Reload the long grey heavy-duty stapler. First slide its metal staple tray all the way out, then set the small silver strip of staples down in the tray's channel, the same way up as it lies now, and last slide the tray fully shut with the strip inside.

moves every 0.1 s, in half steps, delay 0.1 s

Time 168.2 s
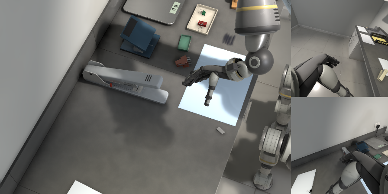C560 R522793425444562445444521580081t513490603i518589604m503590605r489590602l476588586e563719494 L621806341429565527501463593080t513510603i518411604m503411605r489410602l476412586e717816354

hold
R501492502e491508512 L501490502e496498505
R503476505498500501500e476514531 L502472503498500501500e489492516
R502458508497500502500e467512538 L501454506497500502500e486478527
R501446506e467504534 L501444506e484466531
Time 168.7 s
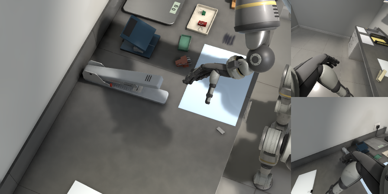C560 R522789425444561445444521580081t513490603i518589604m503590605r489590602l476588586e561721497 L621802341428565526501464593080t513510603i518411604m503411605r489410602l476412586e716816355

R501448502e469498523 L501446502e484464531
R499458498e475492513 L498458497e488464531
R498462497e478486506 L498464497e490466530
R498464497e480484502 L499466498e491468531
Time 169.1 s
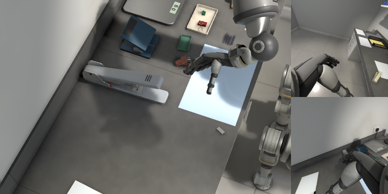C560 R522778426443561444444521580081t513490603i518589604m503590605r489590602l476588586e555720503 L621790341428565526502465593080t513510603i518411604m503411605r489410602l476412586e713808362

R498468497e480482498 L501474497502500499500e491472531
R497482495502500499500e481484492 L498486497e492480533
R497498495503500498500e486496492 L497500495502500499500e488498523
L498506497
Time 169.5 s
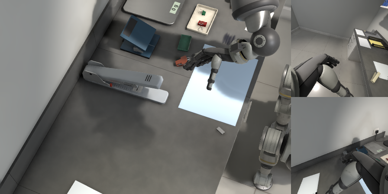C560 R522772425443561445444521580081t513490603i518589604m503590605r489590602l476588586e551717502 L621785341429565526502464593080t513510603i518411604m503411605r489410602l476412586e711802369

hold
hold
hold
R492514507489514497500
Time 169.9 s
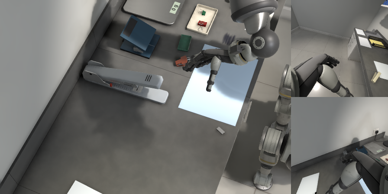C560 R522773425444562445444521581081t513490603i518589604m503590605r489590602l476588586e550717502 L621786341429565527501463593080t513510603i518411604m503411605r489410602l476412586e710803370

R481532511478530495500
R471548518469542491500
R465554523461550489500
R462558525460556484500
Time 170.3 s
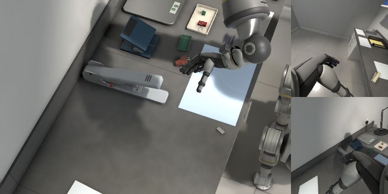C560 R517781428434556449466538586081t513490603i518589604m503590605r489590602l476588586e546723501 L621786341429565527501463593080t513510603i518411604m503411605r489410602l476412586e710802370

R461558524463556480500
R461556524467556476500
R461554524470556474500
R461554524472556473500
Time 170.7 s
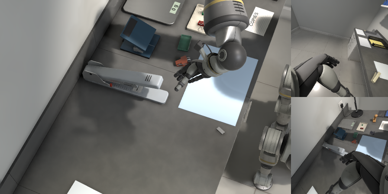C560 R508793434424555465510563577081t513490603i518589604m503590605r489590602l476588586e541737504 L621786341429565527501463593080t513510603i518411604m503411605r489410602l476412586e710802370

R462552525474556469500
R462548525477558469500
R462546525478558471500e493536497
R464544526479560473500e497516499
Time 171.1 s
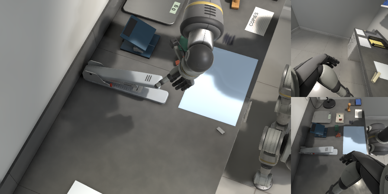C560 R499805440428568487554568550081t513490603i518589604m503590605r489590602l476588586e539749505 L621786341429565527501463593080t513510603i518411604m503411605r489410602l476412586e710802370

R467540527479562477500e498504497
R468538528479562480500e500510500
R469536530477562486500e501510506 Le499500498
R472536531475564489500e506488510
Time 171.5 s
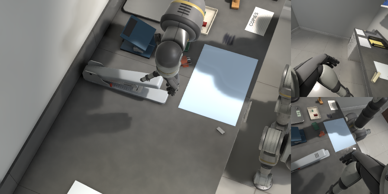C560 R492814447439579506579561507081t513490603i518589604m503590605r489590602l476588586e538752505 L621786341429565527501463593080t513510603i518411604m503411605r489410602l476412586e710802370

R473532533474564495500
R475532536471562499500
R476532538469560500500
R478534541467560499500
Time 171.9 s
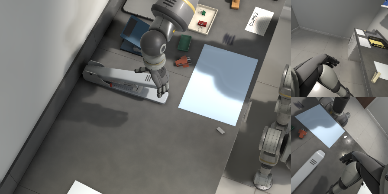C560 R487822454447583517572554458081t513490603i518589604m503590605r489590602l476588586e540747508 L621786341429565527501463593080t513510603i518411604m503411605r489410602l476412586e710803369

R479534543465560500500
R477534544462558499500
R478534546463558497500
R479536547463558492500
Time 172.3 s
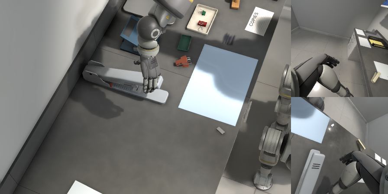C560 R482829464456588515544536418081t513490603i518589604m503590605r489590602l476588586e543743513 L621786341429565527501463593080t513510603i518411604m503411605r489410602l476412586e710803369

R478534546462556488500
R482532539466550486500
R484528535473544486500
R489522528478534487500
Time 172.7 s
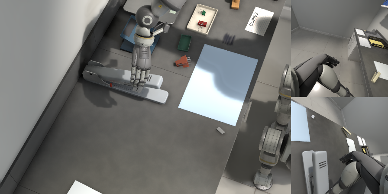C560 R478836473468595507509510401081t513490603i518589604m503590605r489590602l476588586e545747518 L621786341429565527501463593080t513510603i518411604m503411605r489410602l476412586e710803369

R492516521482526490500
R496508512490514495500
hold
hold
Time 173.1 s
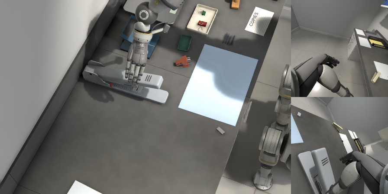C560 R477839477475597501493499400081t513490603i518589604m503590605r489590602l476588586e545750520 L621786341429565527501463593080t513510603i518411604m503411605r489410602l476412586e710803369

R500500500500500500500t500505501i501505498m500494500r499507497l498504498
Rt499507501i501504498m500490501r499509496l498503498
Rt499508501i501504498m500490501r499509496l498503498
Rt500510500i501504498m500490500l499503498
Rt501510500i501504498r500503499
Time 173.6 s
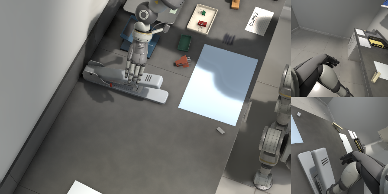C560 R477839477475597501493499400077t512496604i518591604m503581606r489598599l475589585e545750520 L621786341429565527501463593080t513510603i518411604m503411605r489410602l476412586e710803369

Rm500495499r500502500l499503498
Ri500504498l499502498
Ri500504498
hold
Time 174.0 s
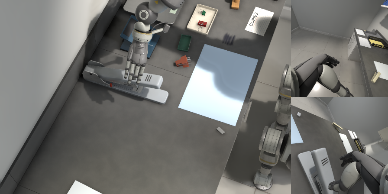C560 R477839477475597501493499400064t513506605i519592603m503573605r488602598l474592583e545750520 L621786341429565527501463593080t513510603i518411604m503411605r489410602l476412586e710803369

Rl500503498
hold
hold
R500516500499502494500i501505497l500501500
R502532499496502486500
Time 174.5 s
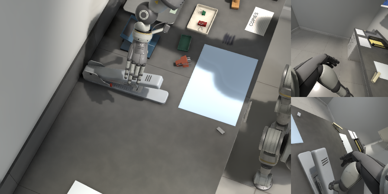C560 R477839477475597501493499400064t513506604i519592603m503573605r488602598l474594581e545750520 L621786341429565527501463593080t513510603i518411604m503411605r489410602l476412586e710803369

R501548497492502479500i501505497
R499556498490502476500i500505497
R499556498492502479500i500505497
R499550498495502484500i500505497
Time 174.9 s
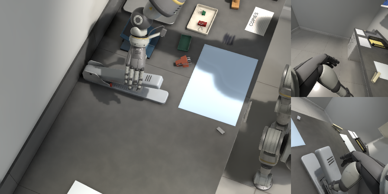C560 R477848476489599496491495401065t513506604i520594602m503573605r488602598l474594581e542759514 L621786341429565527501463593080t513510603i518411604m503411605r489410602l476412586e710803369

R500540500497500490500i500505497
R500532500500500496500i500505497
R500524500i501505497
R500518500i501505497
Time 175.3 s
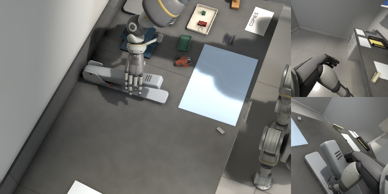C560 R477858476497600493490493401066t513506604i519596601m503573605r488602598l474594581e539769507 L621786341429565527501463593080t513510603i518411604m503411605r489410602l476412586e710803369

R500514500i501505497
R500512500i500505497
Ri500505497
Ri500505497
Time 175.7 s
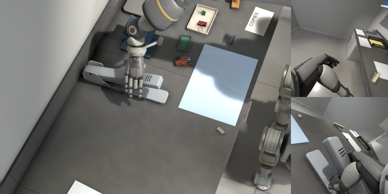C560 R477861476497600494490493401067t513506604i520599600m503573605r488602598l474594581e539772506 L621786341429565527501463593080t513510603i518411604m503411605r489410602l476412586e710803369

Ri500505497
Ri500505497
Rt500518500i501506496m500494500
Ri502506496m500492501
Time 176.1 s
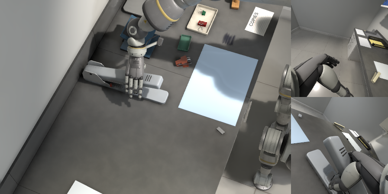C560 R477861476497600494490494401070t513507604i520604597m503573605r488602598l474594581e539772506 L621786341429565527501463593080t513510603i518411604m503411605r489410602l476412586e710803369

Ri501506496m499493502
Rm500493501
R500500500t499505499m500492500
Rt499507498m500491499
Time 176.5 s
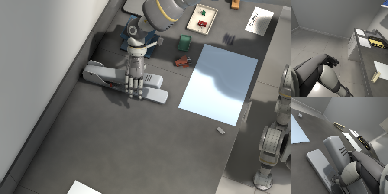C560 R477861476497600494490494401053t513522605i521610592m503565607r488602598l474594581e539772506 L621786341429565527501463593080t513510603i518411604m503411605r489410602l476412586e710803369

Rt498508499m500491499
Rt498509498m500491498
Rt499511498m501490498
Rt499512497
Rt500514496
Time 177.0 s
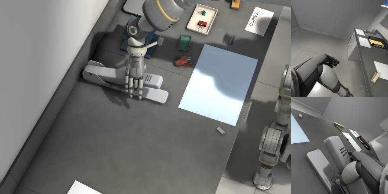C560 R477861476497600494490494401050t512523605i521611591m503558607r488602598l474594581e539772506 L621786341429565527501463593080t513510603i518411604m503411605r489410602l476412586e710803369

Rt500515495
Rt501516494
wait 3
R501500497
R502500496
hold
R505500497
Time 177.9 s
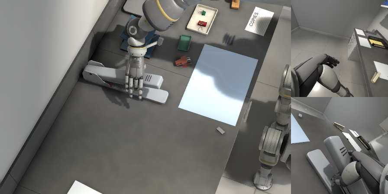C560 R477861476497600494490494401049t513524604i521611591m503559607r488602598l474594581e539772506 L621786341429565527501463593080t513510603i518411604m503411605r489410602l476412586e710803369

R507498496
R509498495
R512498493
R512498493
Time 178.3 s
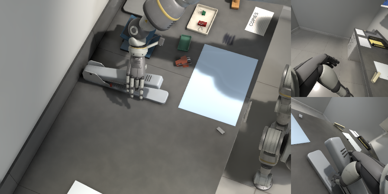C560 R479861476497600494490494401049t514524604i521611591m503559608r488602598l474594581e539770507 L621786341429565527501463593080t513510603i518411604m503411605r489410602l476412586e710803369

hold
hold
hold
R512498493
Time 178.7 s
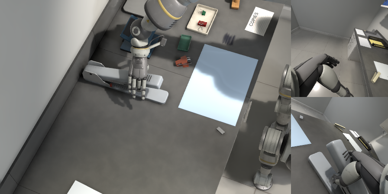C560 R480861475497600494490494401049t514524604i521611591m503559607r488602598l474594581e539769508 L621786341429565527501463593080t513510603i518411604m503411605r489410602l476412586e710803369

R525498487
R539496484
R548496478
R557494475
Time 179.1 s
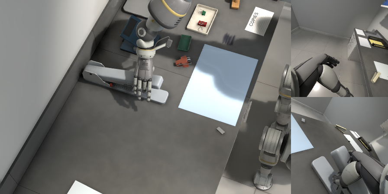C560 R486860473497600494490494401049t514524604i521611591m503559607r488602598l474594581e540765511 L621786341429565527501463593080t513510603i518411604m503411605r489410602l476412586e710803369

R563492474
R567492471t498501500
R565494473t497502500
R552496478t497504500
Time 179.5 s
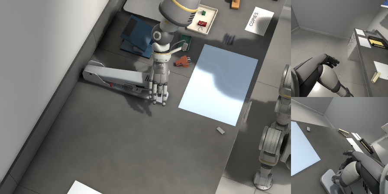C560 R500859467497600494490494401051t513521605i521611591m504557607r488602598l474594581e542757516 L621786341429565527501463593080t513510603i518411604m503411605r489410602l476412586e710803369

R540496485t497509500
R532496490t498513499
R525498492t499516497
R519498493
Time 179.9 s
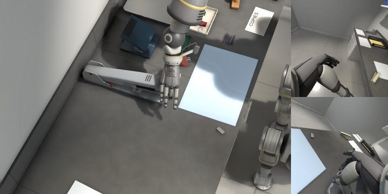C560 R508858464497600494490494401050t512521606i521611591m503558607r488602598l474594581e544753518 L621786341429565527501463593080t513510603i518411604m503411605r489410602l476412586e710803369

R513498495
R507498496
R502500496t501503497
Rt501503496
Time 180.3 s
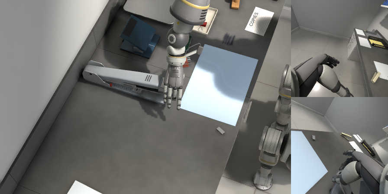C560 R510858464497600494490494401050t512522606i521611591m503558608r488602598l474594581e545752519 L621786341429565527501463593080t513510603i518411604m503411605r489410602l476412586e710803369

Rt501502495
Rt501505497m500494498
R503500501t500503501m500499500
Rt499501503m500501501
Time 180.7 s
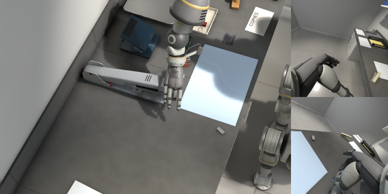C560 R510858463497600494490494401052t513520603i521611591m503556607r488602598l474594581e545753519 L621786341429565527501463593080t513510603i518411604m503411605r489410602l476412586e710803369

R504498500t499500502i500501499m500502500
hold
R502492499t500499500i500502499m500502500
R502486499t500496499i499495504m500504499r500496502l501498501
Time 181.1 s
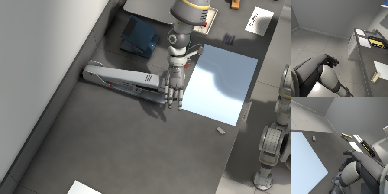C560 R511858463497600494490494401054t512519605i521612590m503559607r488602598l474594581e545752519 L621786341429565527501463593080t513510603i518411604m503411605r489410602l476412586e710803369

R504474500t501491499i498489508m500509498r501494503l501497502
R508462498500502500500t501487499i498485510m500513498r501492503l501497502e513474518
R508450498497514499500t500486500i498487507m500515499r501493502l501497503e520466525
R510448497497522499500t500489500i499491505m500512500r500495501l501497502e523458523
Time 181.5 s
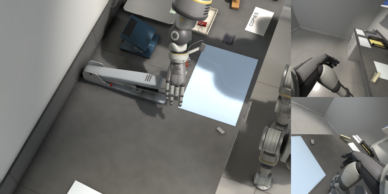C560 R512851462497600494488493401062t513509604i519599600m503570605r489595601l475591583e546748521 L621786341429565527501463593080t513510603i518411604m503411605r489410602l476412586e710802370

R508468498500516500500i499494503m500506500r500497501e515474514
R502488496500506500500i500496502
hold
hold
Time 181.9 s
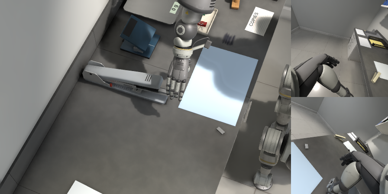C560 R513845462496600493478493403071t512501605i518590604m503578605r489591602l476588585e550743525 L621786341429565527501463593080t513510603i518411604m503411605r489410602l476412586e710802370

Rl501498502
Rt500499500i499500500m500495499r500498500
Rt500495500i497500500m500480493r500482501l501492504
Rt500492500i496500500m501463475r501456489l503469504
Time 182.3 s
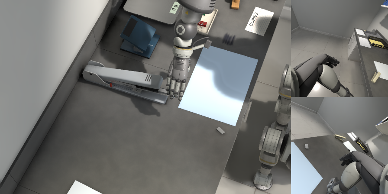C560 R513845462496600493478493403070t512500604i517589604m503575605r489589602l477586587e550743525 L621786341429565527501463593080t513510603i518411604m503411605r489410602l476412586e710802370

Rt500491499i496500500m502466462r502448464l506450487
Rm501481466r502465456l505456464
Rr501488467l504479461
Rr501499489l500497477
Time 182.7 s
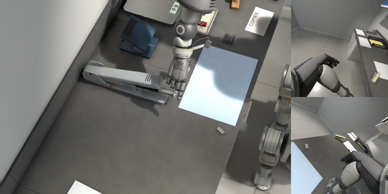C560 R513845462496600493478493403060t512490603i513588604m505537566r491534564l483532565e550743525 L621786341429565527501463593080t513510603i518411604m503411605r489410602l476412586e710802370

Rr500500498
R503500498500502500500t501501500i500498500r500500497l500500498
R520502483500512500500t500504501i499495501
R540504466500524500500t500507501i499492498
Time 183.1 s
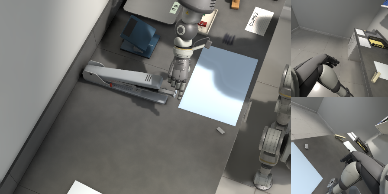C560 R514845462496600493477493403057t513491604i513585605m505537563r492534557l482533551e550743525 L621786341429565527501463593080t513510603i518411604m503411605r489410602l476412586e710802370

R560506448499534498500t500509497i500492492
R572508438499542498500t500511491i500492489e509558527
R578516432498544501500t500511488i501493488e494568506
R576526433498542501500t500510489i500492492e475566473
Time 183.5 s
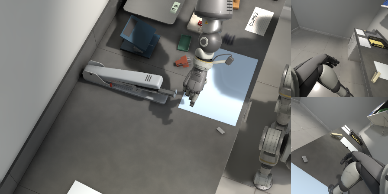C560 R528847450496600494451493413039t513503599i513573597m505537563r492534556l482533551e552751530 L621786341429565527501463593080t513510603i518411604m503411605r489410602l476412586e710802370

R567544441498536501500t501510494i501491496
R554558451498530501500t501510497i501490499
R542556461498522501500t501509499i501490500
R534550470500516500500t501509499i501495500
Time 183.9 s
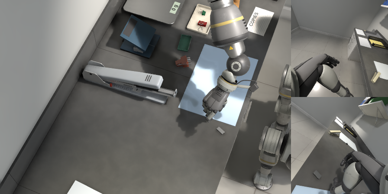C560 R542857438494600494432491428021t514516591i514561591m505537563r492534556l482533551e544763518 L621786341429565527501463593080t513510603i518411604m503411605r489410602l476412586e710802370

R525540480499512498500t500506500i500498500
R520530486499510498500t499499500i500497499m500500499r500500499l500500499
R511516491t499495500i500499500m501500500r500501500
Rt500498500i500498500r500501500
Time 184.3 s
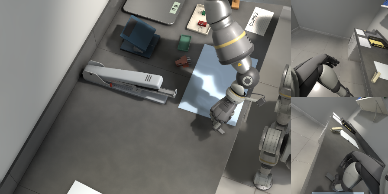C560 R547865434494600494426491434013t514521591i514557591m505536562r492534555l482533550e538769503 L621786341429565527501463593080t513510603i518411604m503411605r489410602l476412586e710802370

R500500500t501503500r500500501
hold
R500502500t501504499i501495499m499500499r500500499
R502510499t500500499i500499500m499500500r500500499
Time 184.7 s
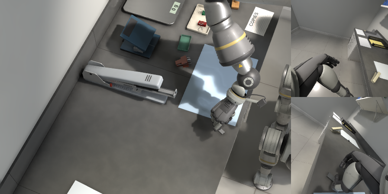C560 R547865434494600494425491434011t514522591i514555591m506536562r492534556l482533550e538769502 L621786341429565527501463593080t513510603i518411604m503411605r489410602l476412586e710802370

R503522498t500501499i500498499
R503530498500502500500t500500501i500502501
R502532499t500501501r500500501e498520480
R502528499e500520488
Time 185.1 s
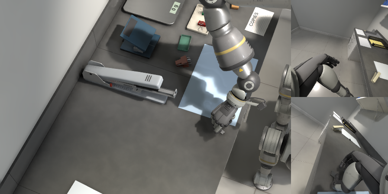C560 R547870433493600494425491434009t514523590i515554591m505536562r492534555l482533550e537771498 L621786341429565527501463593080t513510603i518411604m503411605r489410602l476412586e710802370

R501522502e501516490
R500516500e500510493
R500512500
R502510499
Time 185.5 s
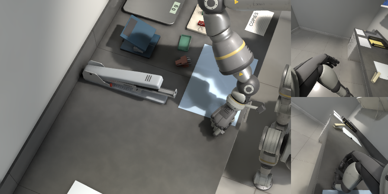C560 R547875433493600494425491435010t514524591i515555592m505536562r492534556l482533550e537775496 L621786341429565527501463593080t513510603i518411604m503411605r489410602l476412586e710802370

R500508500
hold
hold
Rt500501500i500498500
Rt500505500i500495500
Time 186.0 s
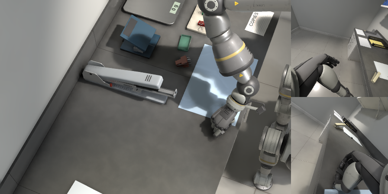C560 R548876433493600494425491434009t515524590i515555592m505536562r492534556l482533550e537776495 L621786341429565527501463593080t513510603i518411604m503411605r489410602l476412586e710802370

Ri500495500
Ri500495500
Ri501494499
Rt500498500i500498499r500500499
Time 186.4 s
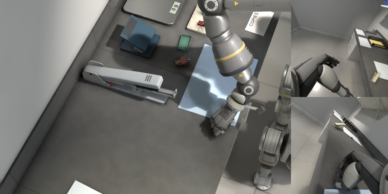C560 R548876433493600494425491435003t514528590i515550592m505536562r492534556l482533550e537776495 L621786341429565527501463593080t513510603i518411604m503411605r489410602l476412586e710802370

R500502500t501501498i501496497m500500498r500500498l501501499
Rm500500497r500500497l501500498
Rt501504498i501496498l501500498
Rt500504499m500500497r500500498l500500498
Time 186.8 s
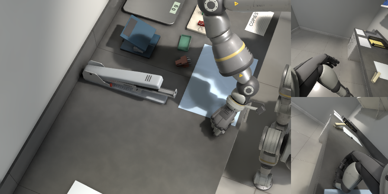C560 R547876433493600494425491435003t515527589i516549591m505536560r492534554l482533548e537776495 L621786341429565527501463593080t513510603i518411604m503411605r489410602l476412586e710802370

R500502500i500497499r500500498l500500498
Rm500500497r500500498
Rr500500498l500501498
hold
Rm500501498r500501498
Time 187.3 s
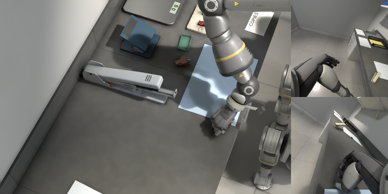C560 R548876433493600494425491435003t515527589i515549591m505536556r492534551l482534545e537776494 L621786341429565527501463593080t513510603i518411604m503411605r489410602l476412586e710802370

hold
hold
R500494500
R500486500r500501499l500501499
R499478498
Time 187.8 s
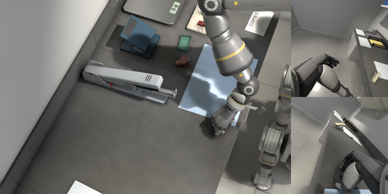C560 R548875433493600494425491435003t515527590i515549591m505537554r492535549l482534545e537776495 L621786341429565527501463593080t513510603i518411604m503411605r489410602l476412586e710802370

R497472499501500502500
R491464505502496503500
R486456511503492505500
R476444519505486509500
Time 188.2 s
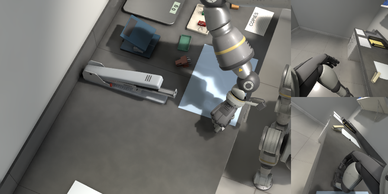C560 R546868434492600495426491433003t515527590i515549591m505537554r492536548l482535544e537772499 L621786341429565527501463593080t513510603i518411604m503411605r489410602l476412586e710802370

R467436527507480512500
R457438533509478515500
R451446539509478515500
R442466544508478514500
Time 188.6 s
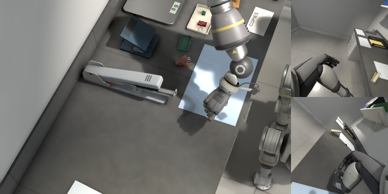C560 R538855440483598499438488423003t515527590i515549591m505537554r492536548l482535544e542764514 L621786341429565527501463593080t513510603i518411604m503411605r489410602l476412586e710802370

R437484550508478514500
R433496552507480512500e527480542
R433500552507482512500
R433500552507482512500
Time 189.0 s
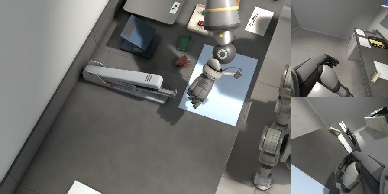C560 R524852451473596501452488413003t515527590i515549591m505537554r492536548l482535544e548757526 L621786341429565527501463593080t513510603i518411604m503411605r489410602l476412586e710802370

R437498550507482512500
R447500544506484510500
R458500535505488509500
R468500524501492506500
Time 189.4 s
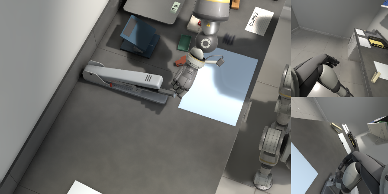C560 R511851461465594502464489407003t515527590i515549591m505537554r492536548l482535544e552754531 L621786341429565527501463593080t513510603i518411604m503411605r489410602l476412586e710803370

R475500520501494506500
R486500511
hold
hold
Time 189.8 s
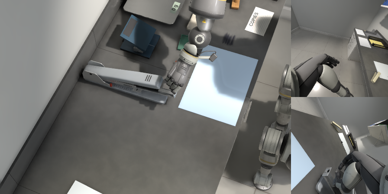C560 R507851465462592502468489406003t515527590i515549591m505537554r492536548l482535544e554755533 L621786341429565527501463593080t513510603i518411604m503411605r489410602l476412586e710803370

R497506502
R496514505499498498500
R494520506
R496522505
R497520502
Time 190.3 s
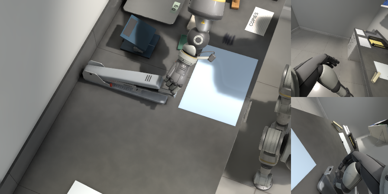C560 R506854465463593501469488406003t515527590i515549591m505537554r492536548l482535544e554758533 L621786341429565527501463593080t513510603i518411604m503411605r489410602l476412586e710803370

R500516500
R500512500
R500510500
R500510500
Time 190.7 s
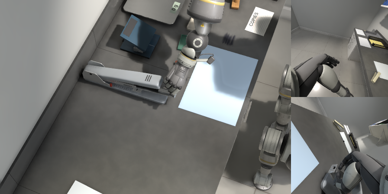C560 R506858466463593501469488406003t515527590i515549591m505537554r492536548l482535544e553761533 L621786341429565527501463593080t513510603i518411604m503411605r489410602l476412586e710803370

R500508500
R499506498
R497504495
R498504492
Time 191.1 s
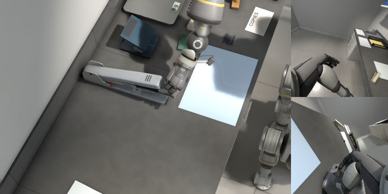C560 R506859466463593501469488406003t515527590i515549591m505537554r492536548l482535544e553763533 L621786341429565527501463593080t513510603i518411604m503411605r489410602l476412586e710803370

R498502492
hold
R500502500
R501502502t501505498i501496499
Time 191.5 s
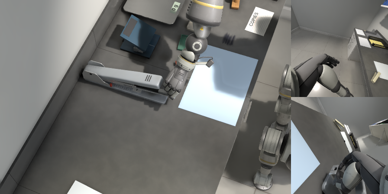C560 R505860464463593501469488406003t515527590i515549591m505537554r492536548l482535544e552763531 L621786341429565527501463593080t513510603i518411604m503411605r489410602l476412586e710803370

hold
hold
hold
hold
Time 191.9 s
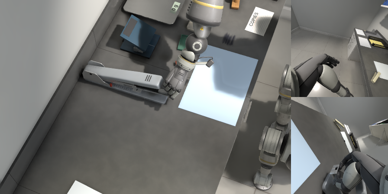C560 R505860464463593501469488406003t515528590i516549592m505537554r492536548l482535544e552763531 L621786341429565527501463593080t513510603i518411604m503411605r489410602l476412586e710803370

Rt500503499i500497499
Rt500501500i500499500
Rt500499500i500501500
hold
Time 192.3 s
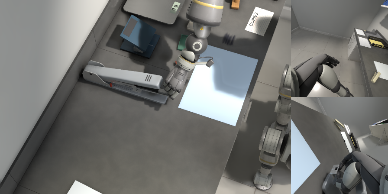C560 R505860464463593501469488406003t515528590i515549593m505537554r492536548l482535544e552763532 L621786341429565527501463593080t513510603i518411604m503411605r489410602l476412586e710803370

Rt500498500i500502500
Rt500498500i500502500
Rt500497500i500503500
Rt500498500
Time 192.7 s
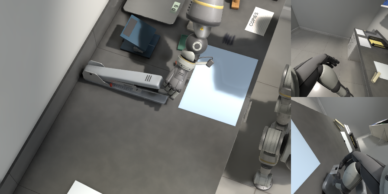C560 R505860464463593501469488406006t515526590i516551593m505537554r492536548l482535544e552763532 L621786341429565527501463593080t513510603i518411604m503411605r489410602l476412586e710803370

Rt501500500
Rt500501500
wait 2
R503486498
R508470498497500499500
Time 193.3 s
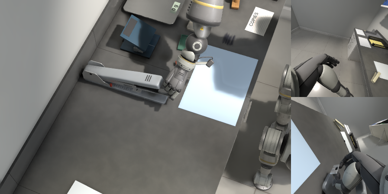C560 R505860464463593501469488406007t515525590i515553593m505537554r492536548l482535544e552763532 L621786341429565527501463593080t513510603i518411604m503411605r489410602l476412586e710803370

R522462498489500497500
R539460495480502498500t501501500i500499499
R537466496478504499500i499501499m500499503r500499502l500500501
R528478497483502499500m500500505r500498503l501498503
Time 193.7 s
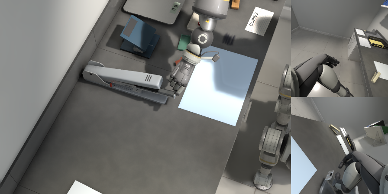C560 R511852464463593492468480408007t515526590i515553592m505537554r492536548l482535544e557761538 L621786341429565527501463593080t513510603i518411604m503411605r489410602l476412586e710803370

R515490498490500499500m500500505r500498503
R506496499t500499501m500500505r500498503l500499502
Ri500499500r500500502l500500501
Rr500500502l500500501
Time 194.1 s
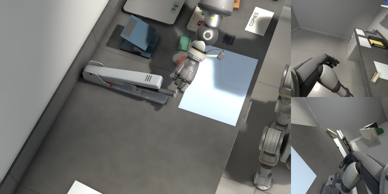C560 R514850463464592487467474409007t515526590i515554592m505537561r492533552l482533547e563764543 L621786341429565527501463593080t513510603i518411604m503411605r489410602l476412586e710803370

Rl500500501
Rr500500502l500500501
Ri500501501m500500501l500500501
Rt500494506i499508508m500501510r500499504l500499502
Rt499481513i499521513m499509527r499500521l502496510
Rt499471512i501529510m498533539r498521542l500507533
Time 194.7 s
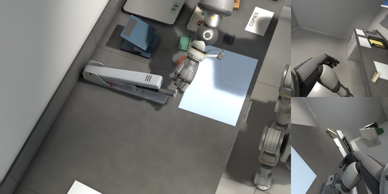C560 R514850463464592487467474409013t515522595i514559598m505536568r492532557l482532550e563764543 L621786341429565527501463593080t513510603i518411604m503411605r489410602l476412586e710803370

Rt500472506i503523504m499550532r497552542l495534541
Rt498483500i502514499m499543515r499551525l491554526
Rt498492499i503506499m500522502r500536505l495544506
Rm500508499r500516498l499522496
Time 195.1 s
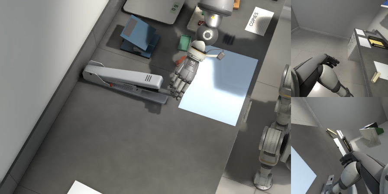C560 R514850463464592487467474409081t514492604i516587604m503585606r490580604l476571592e563764543 L621786341429565527501463593080t513510603i518411604m503411605r489410602l476412586e710803370

Rl501508496
R500500500497500499500t500505501i500495501m500498500r500500499l500498501
R498500497489502497500t500509501i500492501m500493500r500494500l500496502
R495498496481506495500i500493501m500490500r500490500l500496502
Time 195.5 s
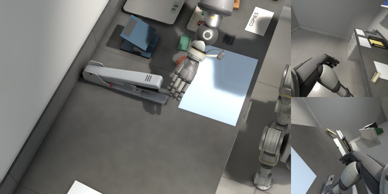C560 R514850463464592485467473410081t513493604i518586605m503587605r490588602l477581589e563765543 L621786341429565527501463593080t513510603i518411604m503411605r489410602l476412586e710803370

R495498491471508494500t500506500i500495500m500495500r500495500
R496498489463508492500t500504500i500495500m500495500r500495500
R495502487460508491500t500506500i500497500m500499500r500496500
R494506490462508490500t500502500m500499500r500499500
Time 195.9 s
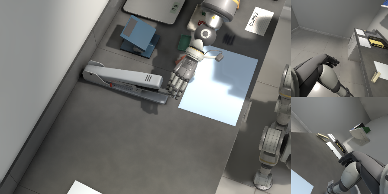C560 R513849460468588466460454420065t513501604i518578605m503579605r490580602l477579590e575782548 L621786341429565527501463593080t513510603i518411604m503411605r489410602l476412586e710803370

R487516494474506492500i500499500m500498500r500498500
R482524501489502497500
R478520506496500500500t500499500
R479510508
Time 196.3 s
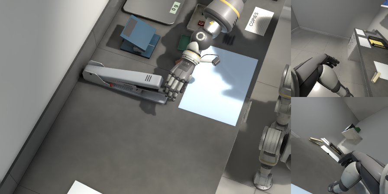C560 R510853459470583453456444430061t513503604i518577605m503577605r490577602l477579590e585800546 L621786341429565527501463593080t513510603i518411604m503411605r489410602l476412586e710803370

R477504509
R476502510
R468502512
R460502515
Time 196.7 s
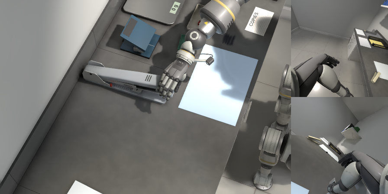C560 R505854461470583452456444430062t513502604i518577605m503577605r490577602l477579590e584803543 L621786341429565527501463593080t513510603i518411604m503411605r489410602l476412586e710803370

R450502518
R443504522t499500500
R439506523e472510473
R439506523e470512469
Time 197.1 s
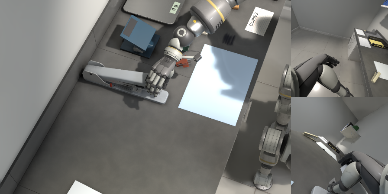C560 R494855465470583452456444430062t513502604i518577605m503577605r490577602l477579590e579804540 L621786341429565527501463593080t513510603i518411604m503411605r489410602l476412586e710803370

R442504523e468508470
R445504521t498499500e468504470
R454502516
R463502513
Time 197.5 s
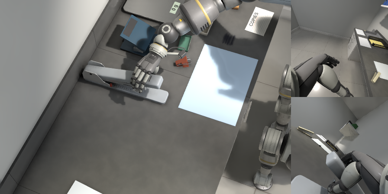C560 R481856469470583452456444430062t513502605i518577605m503577605r490577602l477579590e572806533 L621786341429565527501463593080t513510603i518411604m503411605r489410602l476412586e710802370

R474504511t499500500
R479502508
R483502506
R489500504
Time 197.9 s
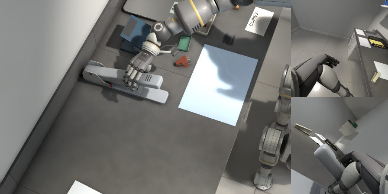C560 R476856472470583452456444430063t512501605i518577605m503577605r490577602l477579590e567806529 L621786341429565527501463593080t513510603i518411604m503411605r489410602l476412586e710802370

R493500504t499501500
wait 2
Rt495502500
R501500502t494502500
R511498507
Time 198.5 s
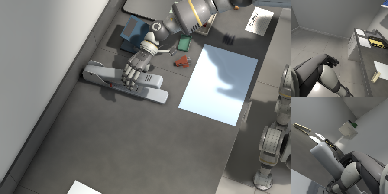C560 R475856472470583452456444430063t516501605i518577605m503577605r490577602l477579590e566806528 L621786341429565527501463593080t513510603i518411604m503411605r489410602l476412586e710802370

R523492514t493502499
R527476518
R530458519t500499500
R531446524495500503500t503499500
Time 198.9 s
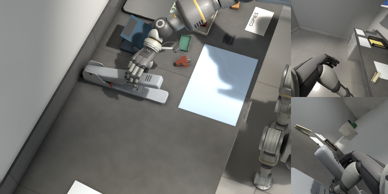C560 R478854475470583453456444430061t509503604i518577605m503577605r490577602l477579590e570804533 L621786341429565527501463593080t513510603i518411604m503411605r489410602l476412586e710802370

R532438530490500506500
R532438537490502506500e550490540
R531442540493506504500e549488538
R526454536498506501500
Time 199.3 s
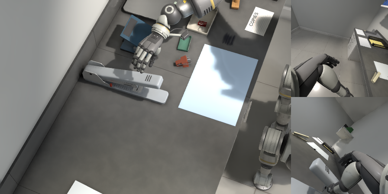C560 R485841481466579449457439434062t512503604i518577605m503577605r490577602l477579590e578800543 L621786341429565527501463593080t513510603i518411604m503411605r489410602l476412586e710802370

R520466530500506500500
R510480517
hold
hold
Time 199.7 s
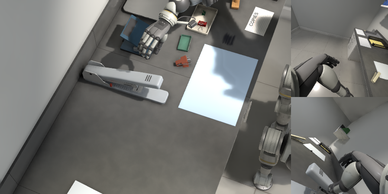C560 R489833487464578450455438436062t512502604i518577605m503577605r490577602l477579590e585795549 L621786341429565527501463593080t513510603i518411604m503411605r489410602l476412586e710802370

R499502498
hold
hold
hold
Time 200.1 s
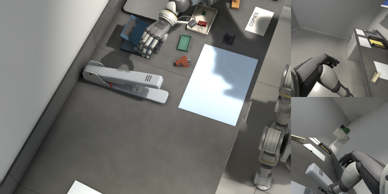C560 R489833487464578449455438436062t512502604i518577605m503577605r490577602l477579590e585795549 L621786341429565527501463593080t513510603i518411604m503411605r489410602l476412586e710802370

hold
hold
hold
hold
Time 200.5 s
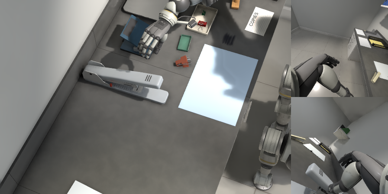C560 R489833487464578449455438436062t512502604i518577605m503577605r490577602l477579590e585795549 L621786341429565527501463593080t513510603i518411604m503411605r489410602l476412586e710802370

hold
hold
hold
hold
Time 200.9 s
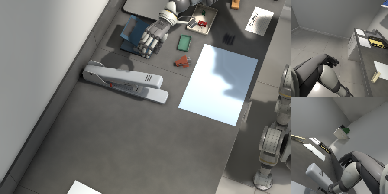C560 R489833487464578449455438436062t512502604i518577605m503577605r490577602l477579590e585795549 L621786341429565527501463593080t513510603i518411604m503411605r489410602l476412586e710802370

done
